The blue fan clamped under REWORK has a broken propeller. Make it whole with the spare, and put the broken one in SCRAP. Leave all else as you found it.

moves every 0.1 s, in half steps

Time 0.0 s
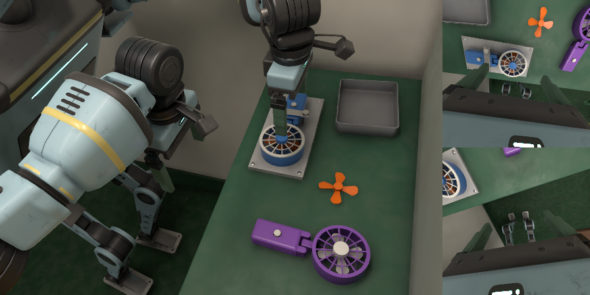C550 R460633354499600500460500408110e413588294 L510633380499600500460500408110e485590452

hold
B501498501
B502494502
B504488504
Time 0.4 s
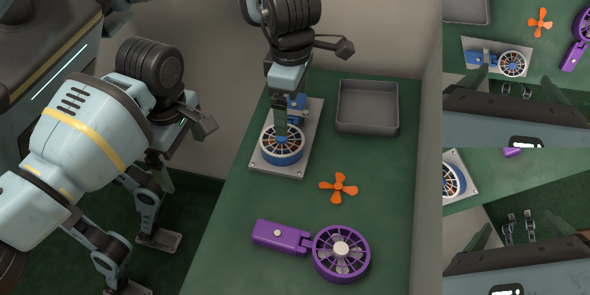C550 R460633353499600500461500408110e413588293 L510633379499600500460500408110e485590451

B506482506
B507477508
B509472510
B510468511
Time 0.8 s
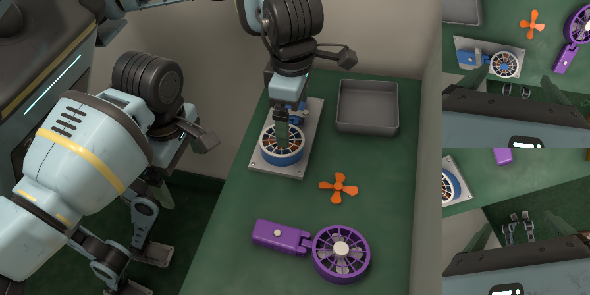C550 R460633344499600500463500407110e415588284 L510633372500600500463500407110e483590444

B511466512
B512465512
B512465512
B512465512
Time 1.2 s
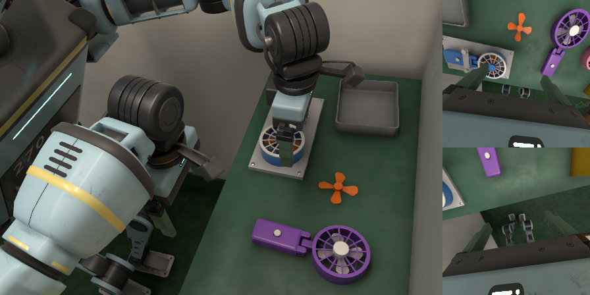C550 R461633332499600500466500406110e418588270 L510633361499600500466500406110e481590432

B511467512
B510470511
B508473509
B507478507
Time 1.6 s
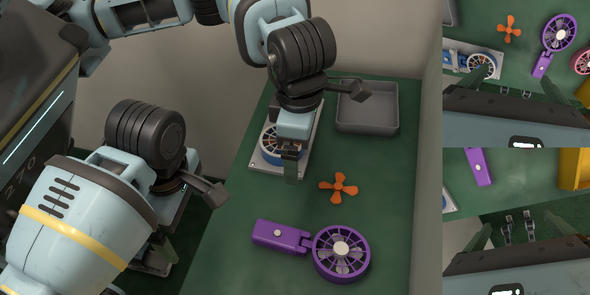C550 R463633321499600500469500405110e422588258 L511633352499600500469500405110e479590422

B506483506
B504489504
hold
hold
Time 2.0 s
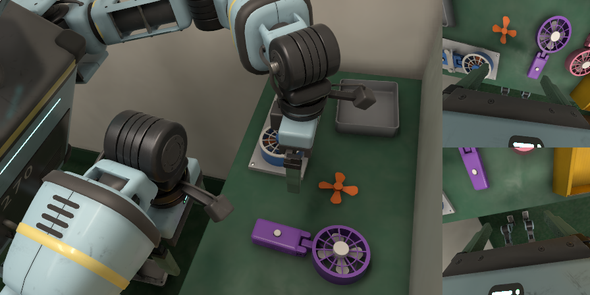C550 R463633318499600500470500405110e423588254 L511633349499600500470500405110e478590418

hold
hold
hold
hold
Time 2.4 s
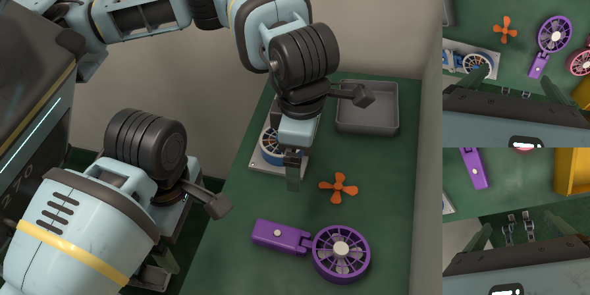C550 R463633318499600500470500405110e423588254 L511633350499600500470500405110e478590418

hold
L497504519500496500460
L494510542500490500460
L491516569500484500460
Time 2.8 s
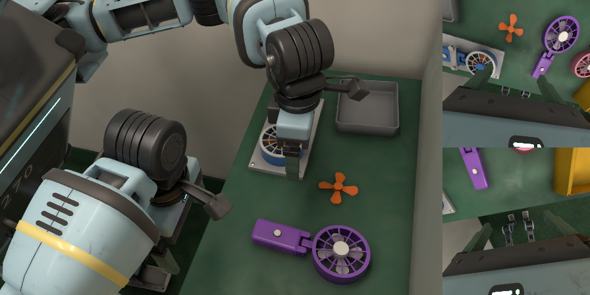C550 R463633318499600500470500405110e423588254 L510634356500600500474500403087e479591423

L486520589500480500460
L486522598500478500468
L485522596500480500500
L486522584500482500500
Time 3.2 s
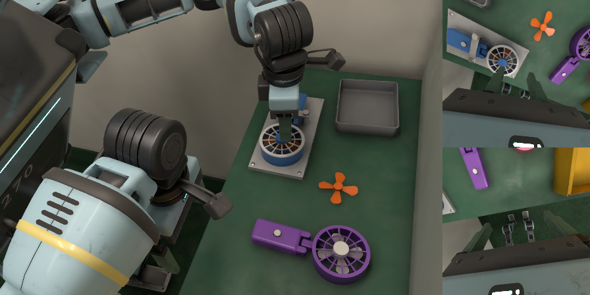C550 R463633318499600500470500405110e423588254 L507639376500600500490500401048e476594444

L490522568500484500500
L493524540500490500500
L496526517
L499518503501500502500
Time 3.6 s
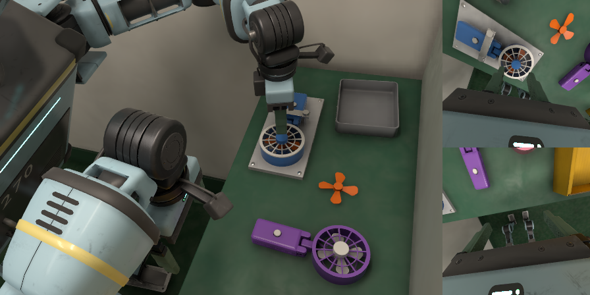C550 R463633318499600500470500405110e423588254 L505644384500600500495500400048e473598453

hold
L502502499
hold
L500500500
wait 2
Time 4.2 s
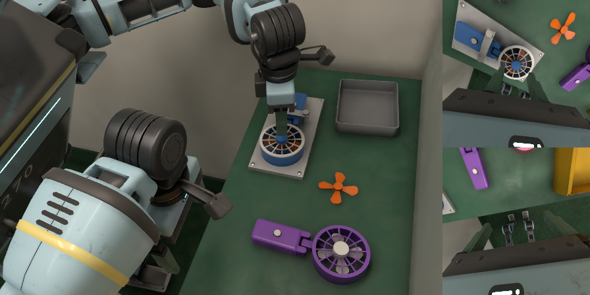C550 R463633318499600500470500405110e423588254 L506644384500600500495500400048e474598453

L500500500
L500502500
L500516500
L500532500
L500542500
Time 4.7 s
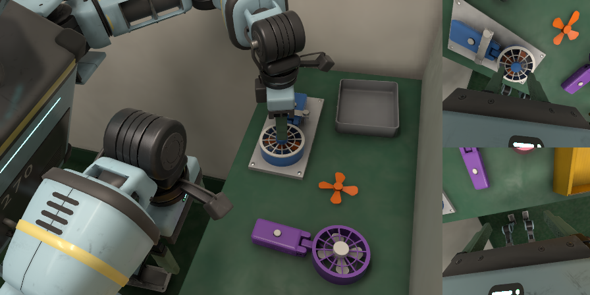C550 R463633318499600500470500405110e423588254 L506649384500600500495500400048e474600453

L500544500e498512505
L500538500
L500526500
L500516500
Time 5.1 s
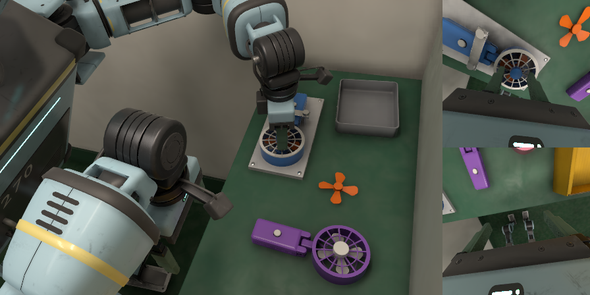C550 R463633318499600500470500405110e423587254 L506656384500600500495500400048e473602454

L500508500
L500504500
hold
L500500500500500500460
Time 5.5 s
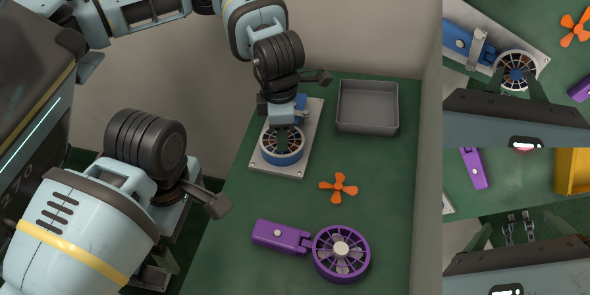C550 R463633318499600500470500405110e423588254 L506657384500600500495500400045e473603454

L500500500500500500460
L500500500500500500462
hold
hold
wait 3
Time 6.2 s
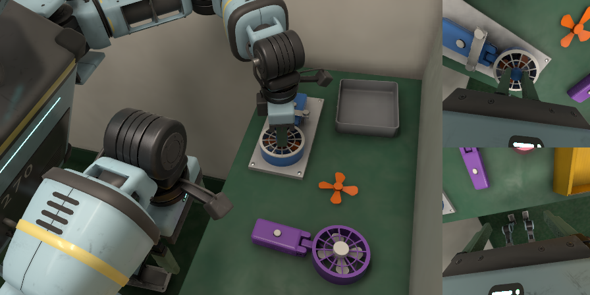C550 R463633318499600500470500405110e423588254 L506657384500600500495500400022e474603454

L500490500
L500478500
L500468500
L498454496
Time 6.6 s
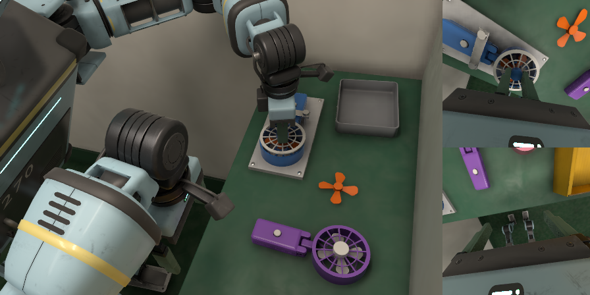C550 R463633318499600500470500405110e423587254 L506653384500600500495500400022e474601454

L490456487
L483458470
L467476444500500500500
L453498422
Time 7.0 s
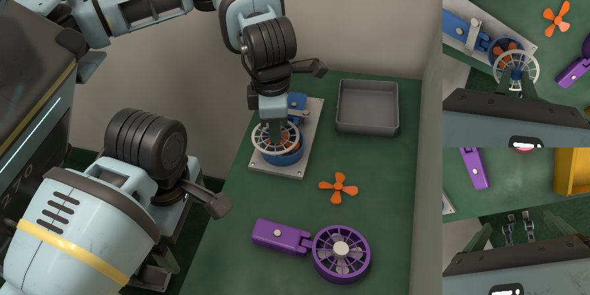C550 R463633318499600500470500405110e423587254 L500646375500600500495500400022e475598449

L448512411
L451518412e515498430
L462534432e510508448
L475550457
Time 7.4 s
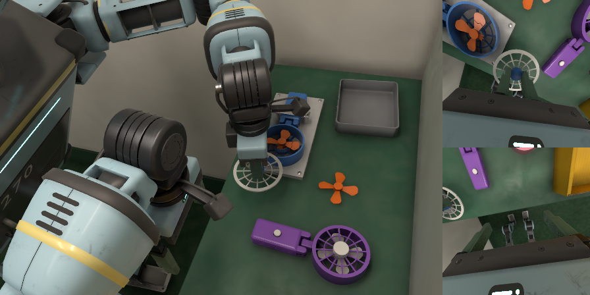C550 R463633318499600500470500405110e423588254 L491652358500600500496500400022e478599435

L487562480
L497564493
L502552499
L500536500
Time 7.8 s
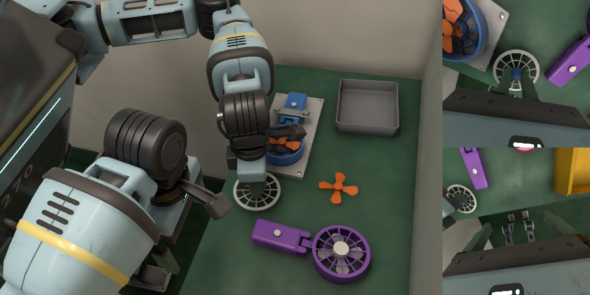C550 R463633318499600500470500405110e423588254 L490663357500600500496500400022e479606433

L500522500
L500514500500500500524
L501506502
hold
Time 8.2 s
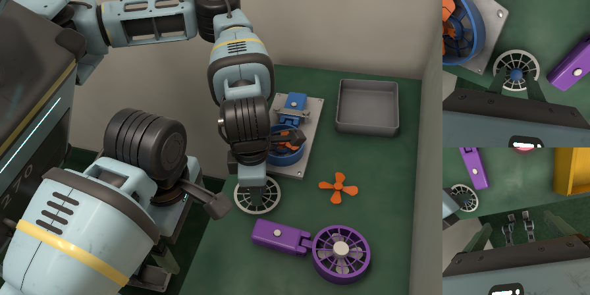C550 R463633318499600500470500405110e423588254 L490666357500600500495500400046e478607433

L500500500
hold
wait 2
L500478500
L501450502500500500488
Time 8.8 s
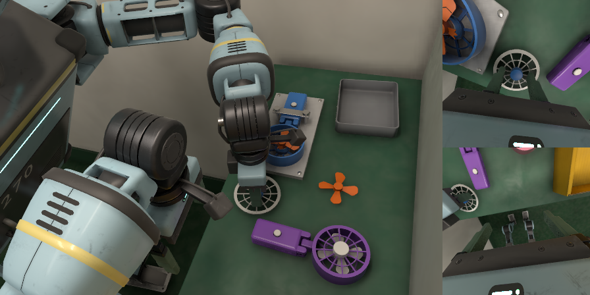C550 R463633318499600500470500405110e423588254 L490665357500600500495500400046e479607433

L507424512
L514416527
L530438554
L546470580e487480565
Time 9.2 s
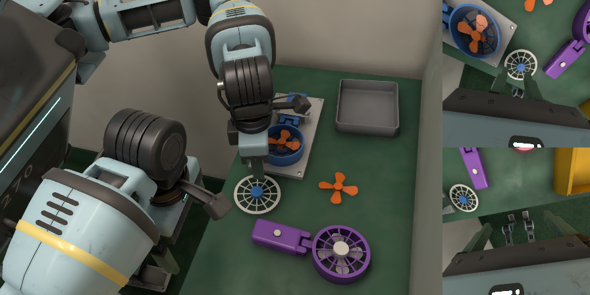C550 R463633318499600500470500405110e423588254 L494649363500600500496500400034e478600438

L554492594
L553502592
L539524570
L525544543
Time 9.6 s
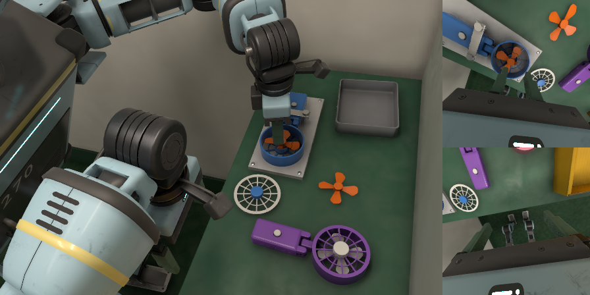C550 R463633318499600500470500405110e423588254 L504650381500600499496499400034e474600452

L512548519
L504540505
L500526500
L500516500
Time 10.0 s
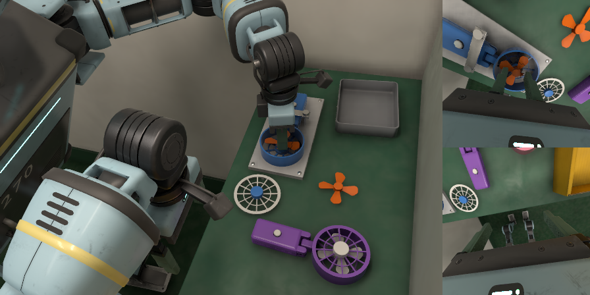C550 R463633318499600500470500405110e423588254 L506658384500600500495500400034e473604454

L499508498
hold
hold
L500498500500500500466
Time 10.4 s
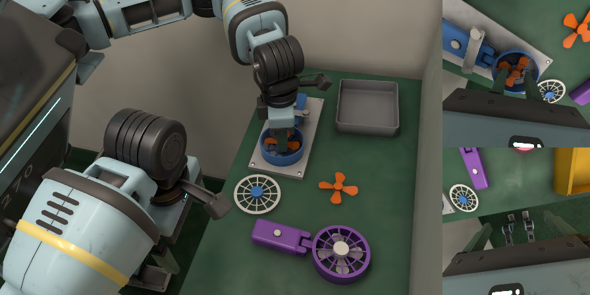C550 R463633318499600500470500405110e423588254 L506660384500600500496500400034e473604454

hold
hold
hold
L500500500
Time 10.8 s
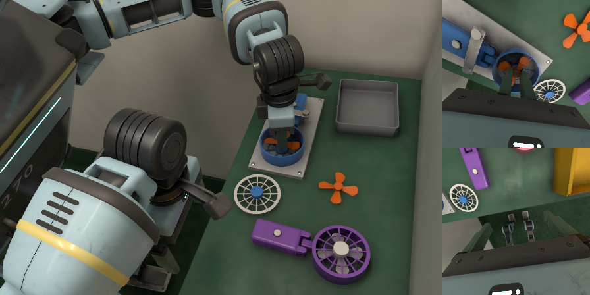C550 R463633318499600500470500405110e423588254 L506659384500600500495500400016e473604454

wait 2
L500490500
L500480500
L500470500
L500470500
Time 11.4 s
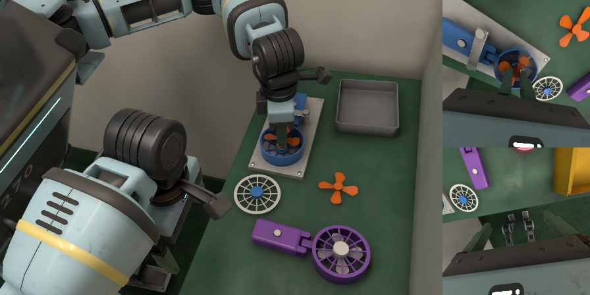C550 R463633318499600500470500405110e423588254 L506655384500600500496500400016e473603454

L506458504
L517448508
L546462521
L577484536
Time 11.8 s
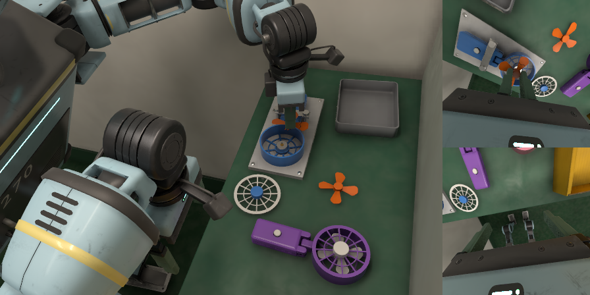C550 R463633318499600500470500405110e423588254 L513647387500600500496500400016e474599453

L593498544e506492484
L595504544e506492480
L594504542
L593504544
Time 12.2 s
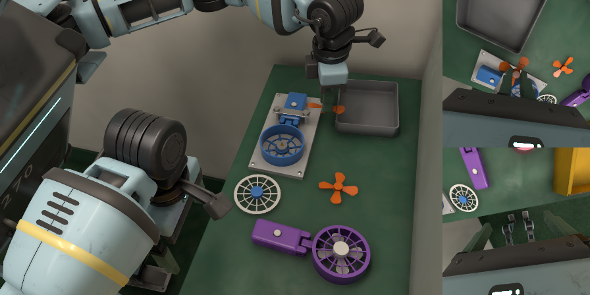C550 R463633318499600500470500405110e423588254 L533647396499600499496499400016e475598449

L590504542
L584506538
L573510532
L559518525
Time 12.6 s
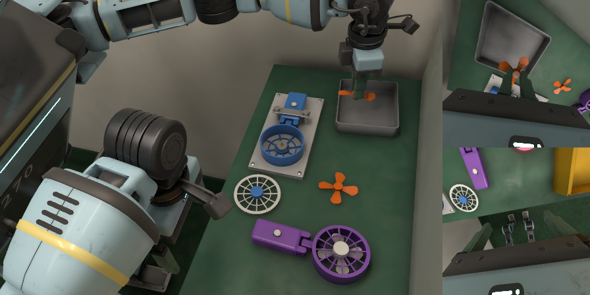C550 R463633318499600500470500405110e423588254 L549648404499600499496499400016e478598436

L540528517
L519536509
L505532502
hold
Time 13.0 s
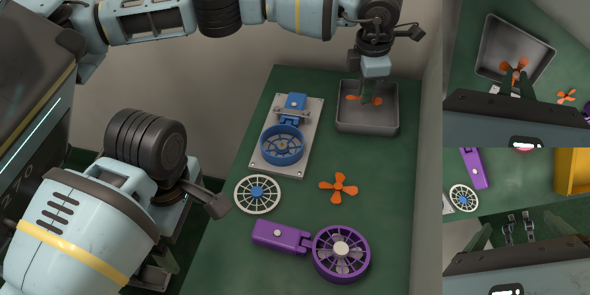C550 R463633318499600500470500405110e423588254 L553655406500600500495500400016e479601428

hold
hold
L501514502
L500530504
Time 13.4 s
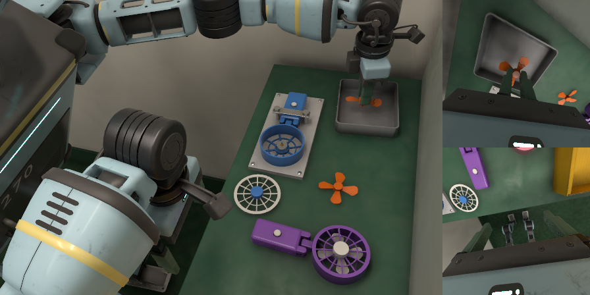C550 R463633318499600500470500405110e423588254 L553657406500600500496500400016e479601428

L500540504
L500538504
L499532503
L501522502
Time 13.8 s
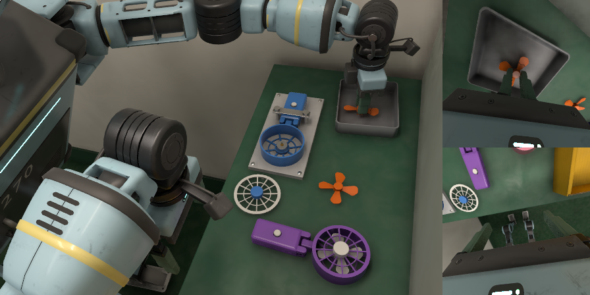C550 R463633318499600500470500405110e423588254 L553664407500600500496500400016e479605429

L500514500
L500508500500500500518
L500504500
hold
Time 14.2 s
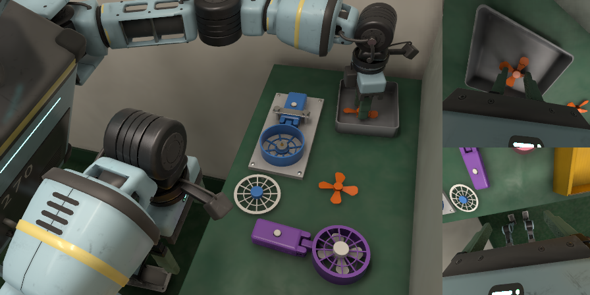C550 R463633318499600500470500405110e423588254 L553666407500600500496500400034e479606429

hold
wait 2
L500480500
L500456500
L497432493
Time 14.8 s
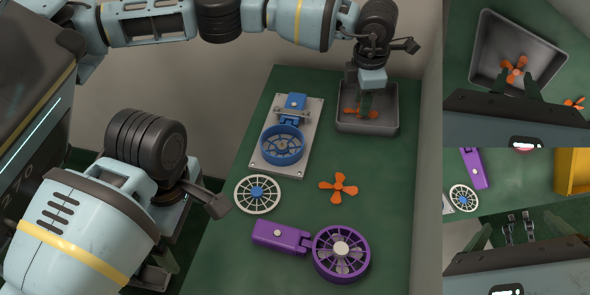C550 R463633318499600500470500405110e423588254 L553661407500600500496500400034e479604429

L489422479
L476444449
L466476421
L460494408
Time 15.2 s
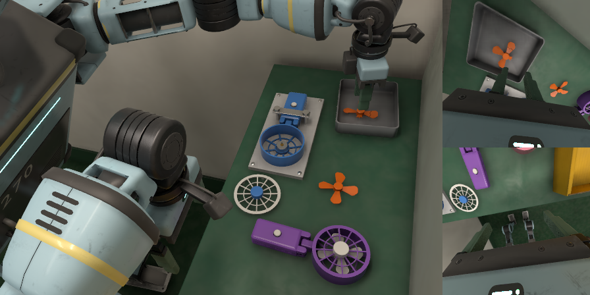C550 R463633318499600500470500405110e423588254 L549650397500600500496500400034e479599430

L459498406
L457500405
L457500405
L459500406
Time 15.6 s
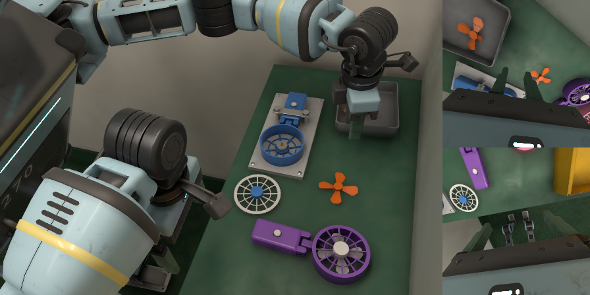C550 R463633318499600500470500405110e423588254 L540650377500600500496500400034e479599425

L461502410
L463504420
L470506435
L482514460
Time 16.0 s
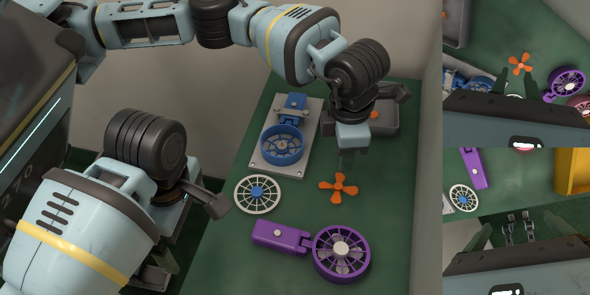C550 R463633318499600500470500405110e423588254 L532650359500600500496500400034e479599416

L493522483
L499518498
hold
hold
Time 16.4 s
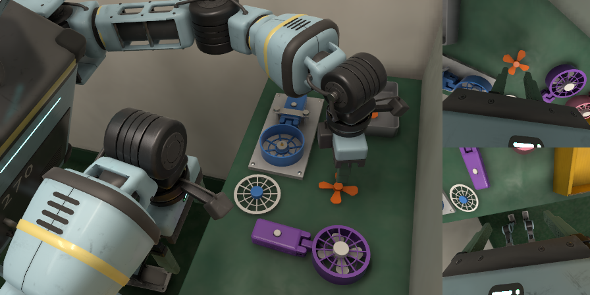C550 R463633318499600500470500405110e423588254 L531653357500600500496500400034e479601414

hold
hold
L502516499
L502532499
L500546500
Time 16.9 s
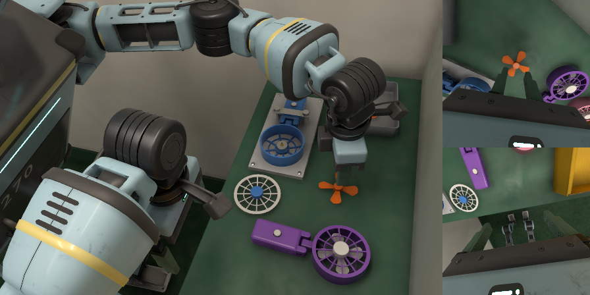C550 R463633318499600500470500405110e423588254 L531657357500600500496500400034e479603414

L502548499
L502540499
L500528500
L500518500
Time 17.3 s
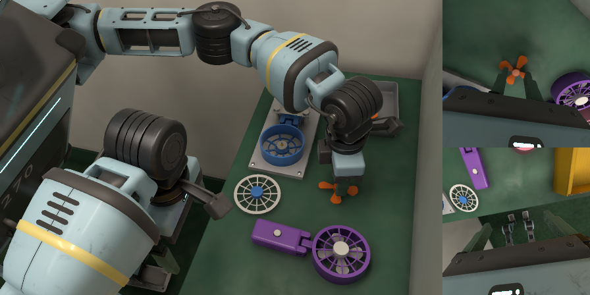C550 R463633318499600500470500405110e423588254 L531665357500600500496500400034e479607414

L500512500
L500506500
hold
L500500500
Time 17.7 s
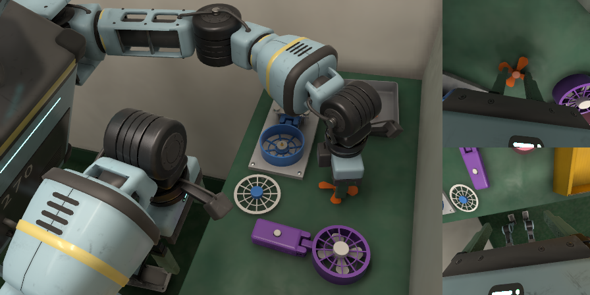C550 R463633318499600500470500405110e423588254 L531667357500600500496500400034e478608414

hold
L500500500500500500466
L500500500
hold
hold
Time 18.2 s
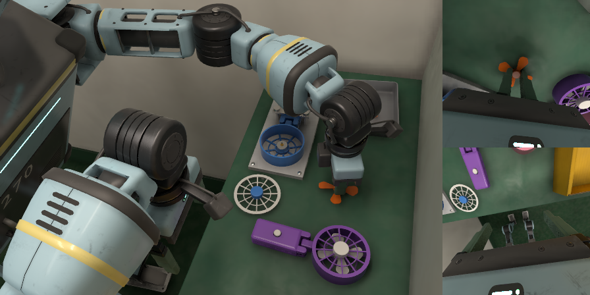C550 R463633318499600500470500405110e423588254 L531667357500600500496500400017e478608413

hold
hold
L500482500
L500460500
L500434500
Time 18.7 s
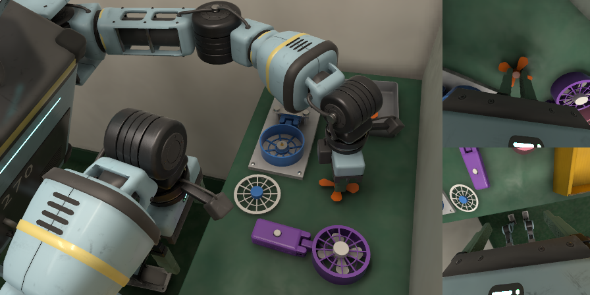C550 R463633318499600500470500405110e423588254 L531663357500600500496500400017e479606414

L495420504
L477426523
L458446544
L444472561e499484598
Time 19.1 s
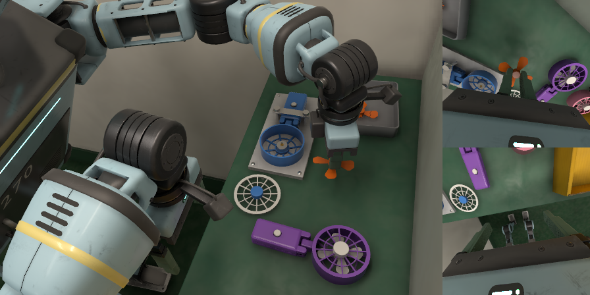C550 R463633318499600500470500405110e423588254 L527648362501600500496500400017e479599423

L436492569e492490606
L431502571e487504601
L432504569e482506593
L439506561
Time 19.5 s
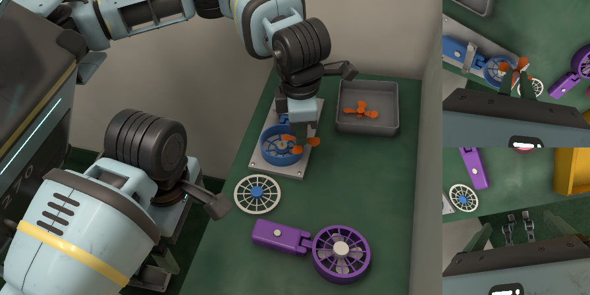C550 R463633318499600500470500405110e423588254 L513647376501600500496500400017e476598445

L452508549
L470520531
L488522512
L499516503
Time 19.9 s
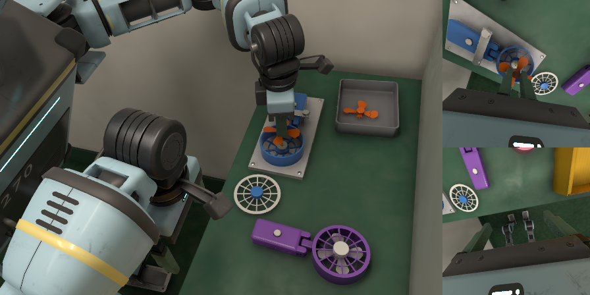C550 R463633318499600500470500405110e423587254 L506650383500600500496500400017e474600454

hold
L500502500
hold
hold
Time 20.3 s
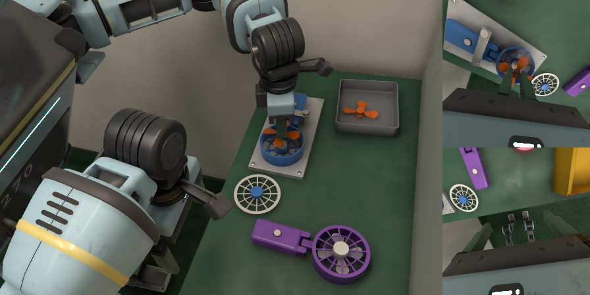C550 R463633318499600500470500405110e423587254 L506651383500600500496500400017e473600454

hold
L501514502
L501526502
L501528502
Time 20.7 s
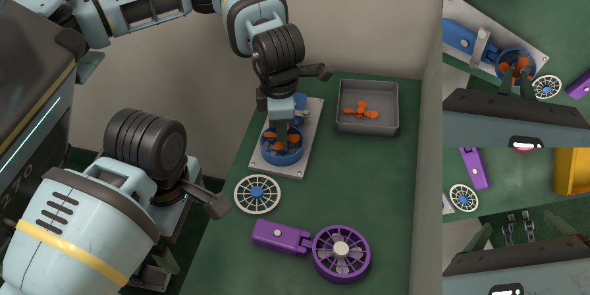C550 R463633318499600500470500405110e423587254 L506655384500600500496500400017e473602454

L500520500
L500516500
L500512500
L500510500
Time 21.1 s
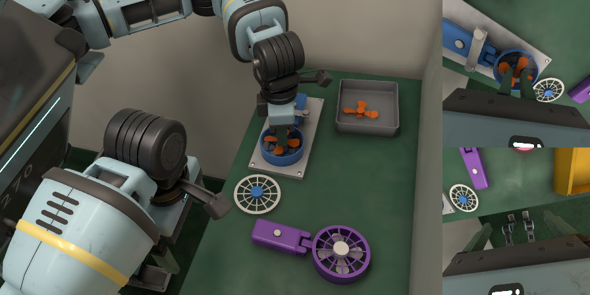C550 R463633318499600500470500405110e423587254 L506658384500600500496500400017e473604454

L500510500
hold
L500502500
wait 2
L500508500
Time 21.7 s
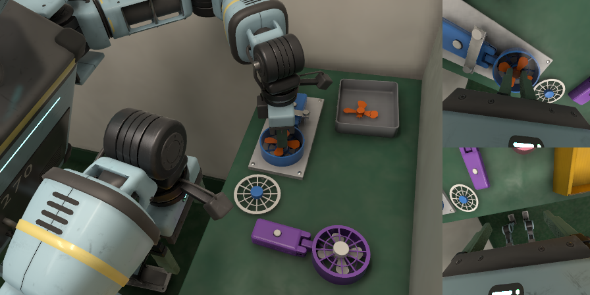C550 R463633318499600500470500405110e423587254 L506659384500600500496500400017e473604454

L500514500
L500520500
L500526500
L500534500
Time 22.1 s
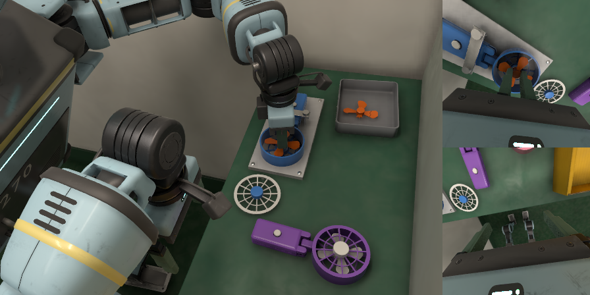C550 R463633318500600500470500405110e423587254 L506659384501600499496499400017e473605454

L500536500
L501528502
L499518503
L498508501
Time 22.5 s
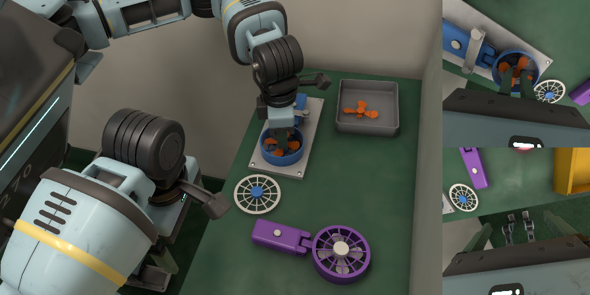C550 R463633318499600500470500405110e423588254 L506659384501600499496499400016e473605454

L500500500
L500498500
hold
hold
L500498500500500500517
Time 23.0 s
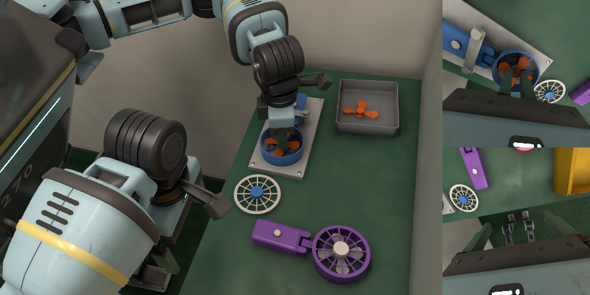C550 R463633318499600500470500405110e423587254 L506659384500600500496500400016e473605454

L500498500500500500531
L500482500
L497464497
L488450481
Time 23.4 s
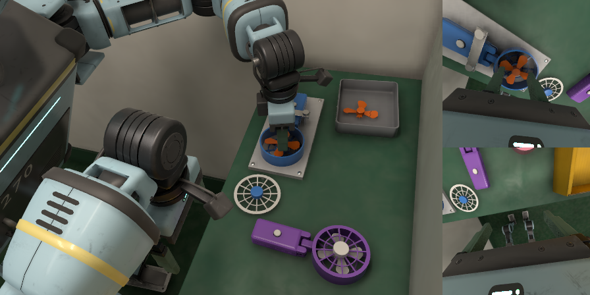C550 R463633318499600500470500405110e423587254 L506656383500600500496500400047e473603454

L478448464e510472474
L467466440e515476454
L457488425
L453500416
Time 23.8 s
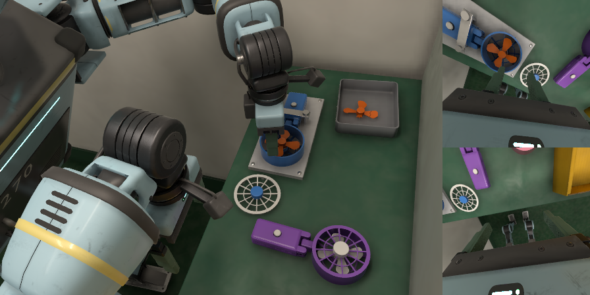C550 R463632318500600500470500405110e423587254 L499648372500600500496500400047e476599445

L454506420
L463508435
L474514455500500500500
L485522476
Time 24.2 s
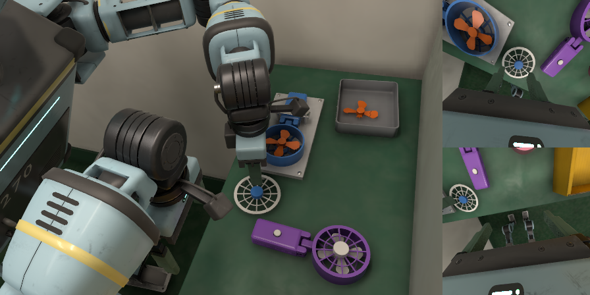C550 R463633318499600500470500405110e423587254 L491650358500600500496500400047e478600434

L496526491
L500520500
hold
hold
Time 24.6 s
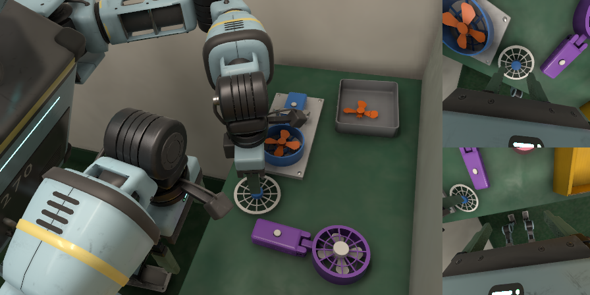C550 R463633318499600500470500405110e423587254 L490654357500600500496500400047e479602433

hold
hold
L500516500
L500532500
L500544500
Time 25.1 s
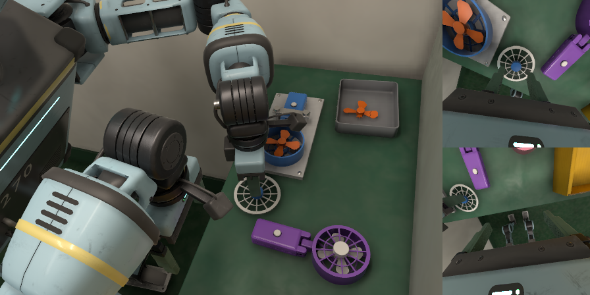C550 R463633318499600500470500405110e423587254 L490657357500600500496500400047e479604433

L500544500
L500538500
L500528500
L500516500
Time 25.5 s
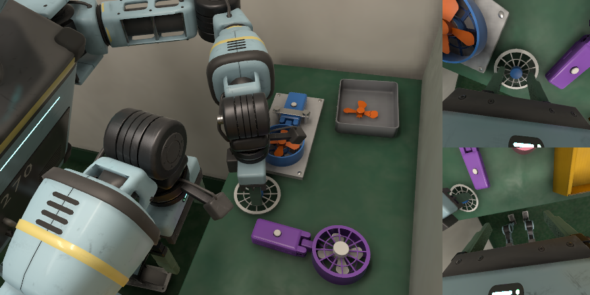C550 R463633318499600500470500405110e423587254 L490665357500600500496500400047e478608433

L500510500
hold
hold
hold
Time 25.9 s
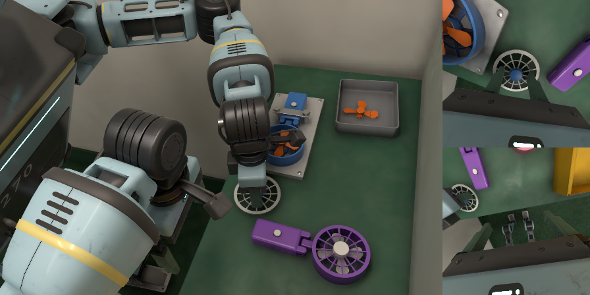C550 R463633318499600500470500405110e423587254 L490666357500600500496500400047e478608433

L500500500500500500460
L500500500500500500460
L500500500500500500460
L500500500500500500470
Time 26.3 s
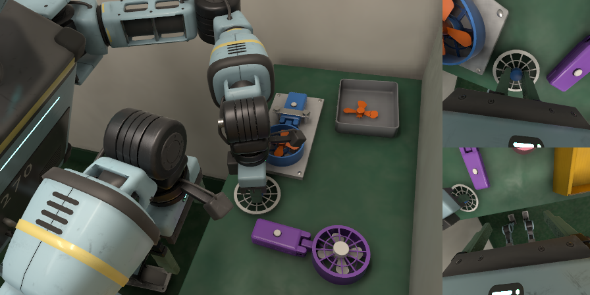C550 R463633318499600500470500405110e423587254 L490666357500600500496500400024e478608433

hold
hold
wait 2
L500480500e502482499
L500456500
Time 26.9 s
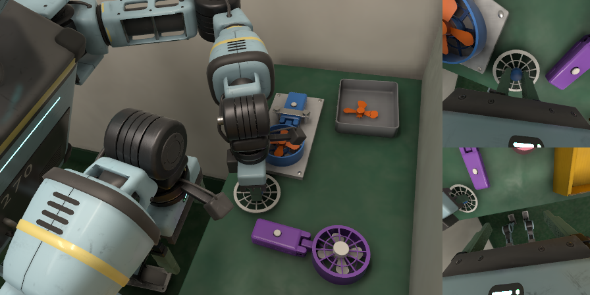C550 R463633318499600500470500405110e423587254 L490663357500600500496500400022e478607433

L502428504
L507416512
L524430540
L538458567
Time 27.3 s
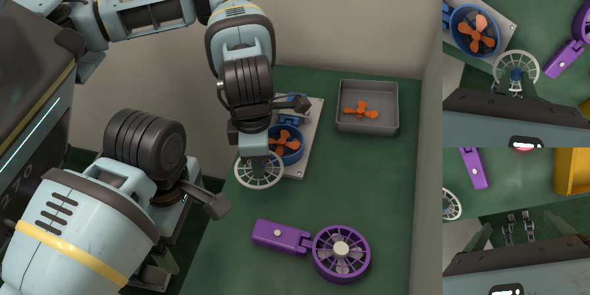C550 R463633318499600500470500405110e423587254 L494648362500600500496500400022e478599436

L547482584
L548494586
L545500579
L537504565
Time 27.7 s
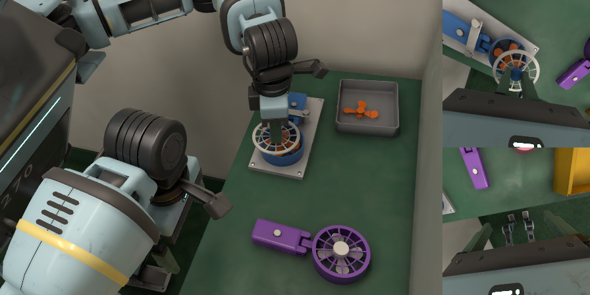C550 R463633318499600500470500405110e423587254 L503647380500600500496500400022e475599450

L524514540
L510522518
L502518506
hold
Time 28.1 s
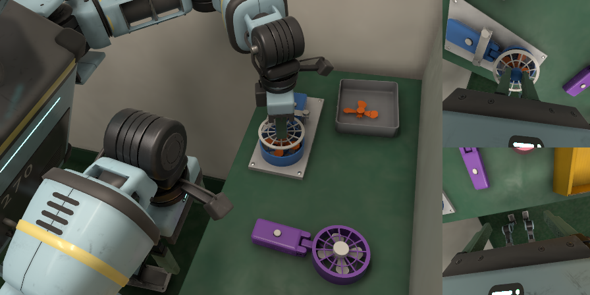C550 R463633318499600500470500405110e423587254 L506651384500600500496500400022e473601454

hold
hold
hold
L501514497e500498500
L501528497
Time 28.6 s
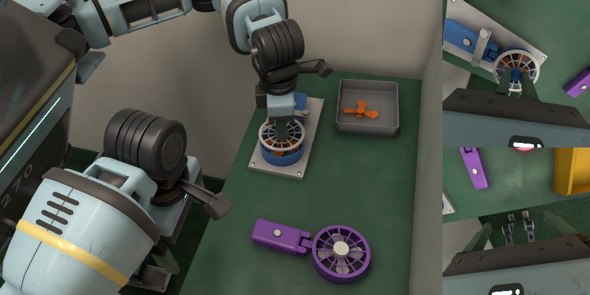C550 R463633318499600500470500405110e423588254 L506652383500600500496500400022e474601454

L500528500
L500522500
L500518500
L500518500
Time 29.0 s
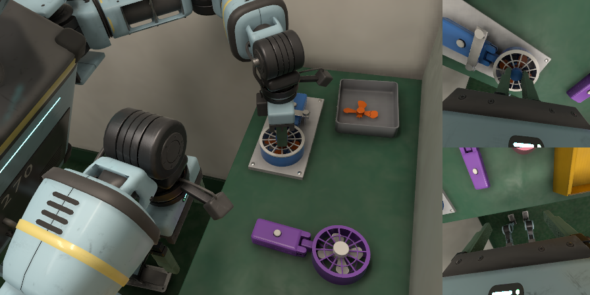C550 R463633318499600500470500405110e423588254 L506657384500600500496500400022e474603454

L500518500
L500526500
L500534500
L500538500
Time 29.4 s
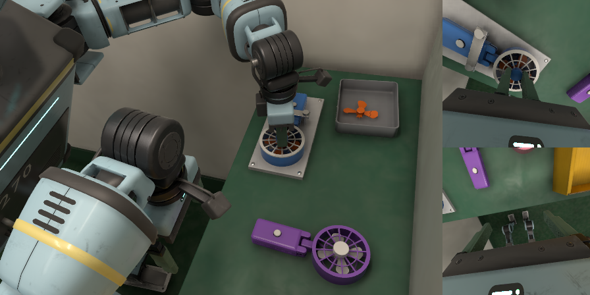C550 R463633318500600500470500405110e423587254 L506657384501600500496500400022e473603454

L500530500
L500520500
L499508498
L499500498
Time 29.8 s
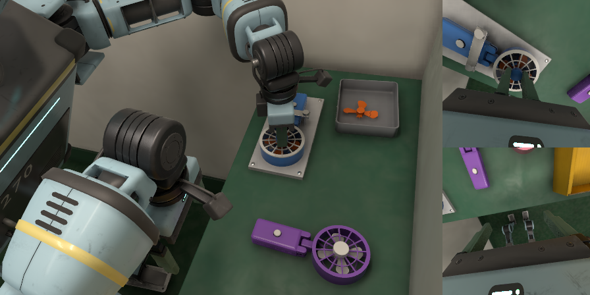C550 R463633318499600500470500405110e423588254 L506657384500600500496500400022e473603454

L499498498
hold
hold
L499500498500502500528
L499498498500502500540
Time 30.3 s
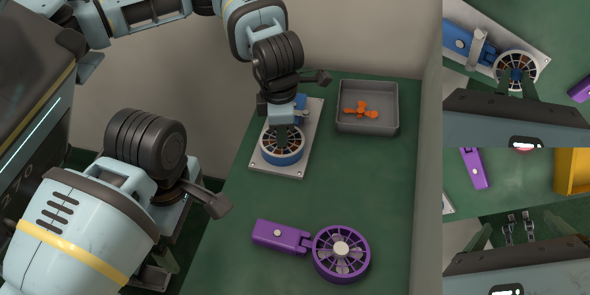C550 R463633318499600500470500405110e423587254 L506657383500600500495500400031e473603454

L499484498500500500540
L500464500500500500540
L501438502500500500527
L500420500
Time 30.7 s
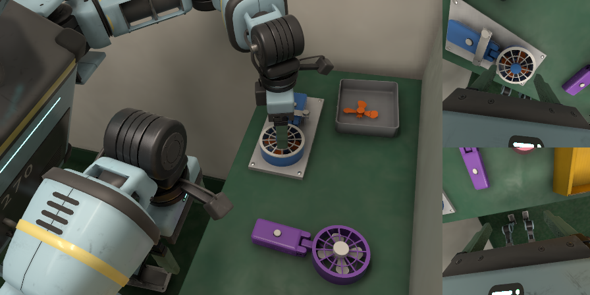C550 R463633318499600500470500405110e423588254 L506647384500600500495500400079e474600454

L500412500
L500414500e500456491
L500432500
L500456500
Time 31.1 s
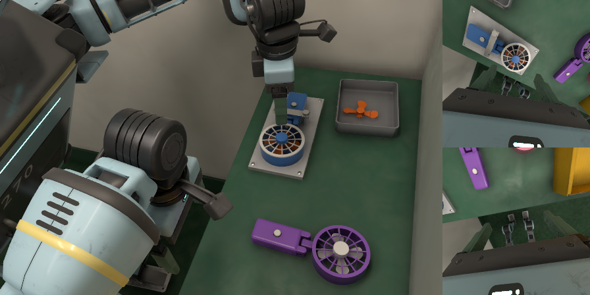C550 R463633318499600500470500405110e423588254 L506631383500600500495500400079e473592452

L500478500
hold
hold
hold
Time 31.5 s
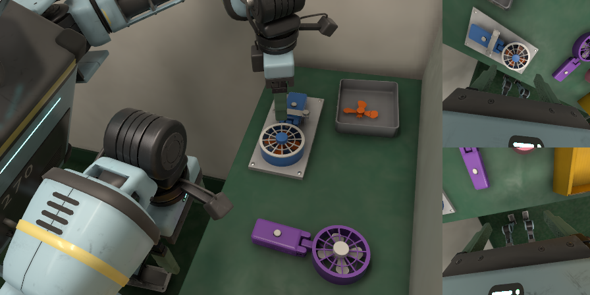C550 R463633318499600500470500405110e423588254 L506629383500600500495500400079e474591452

hold
hold
hold
hold
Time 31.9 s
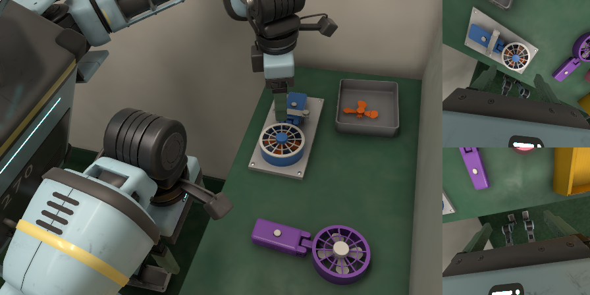C550 R463633318499600500470500405110e423588254 L506629383500600500495500400079e474591452

hold
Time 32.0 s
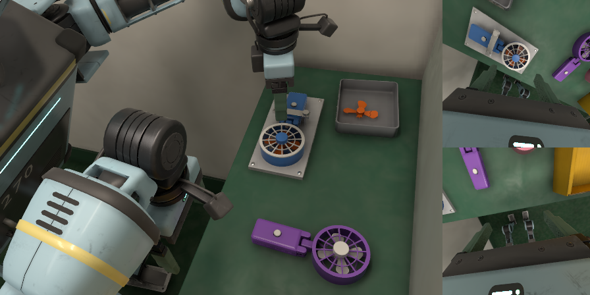C550 R463633318499600500470500405110e423588254 L506629383500600500495500400079e474591452

hold
hold
hold
hold
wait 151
done
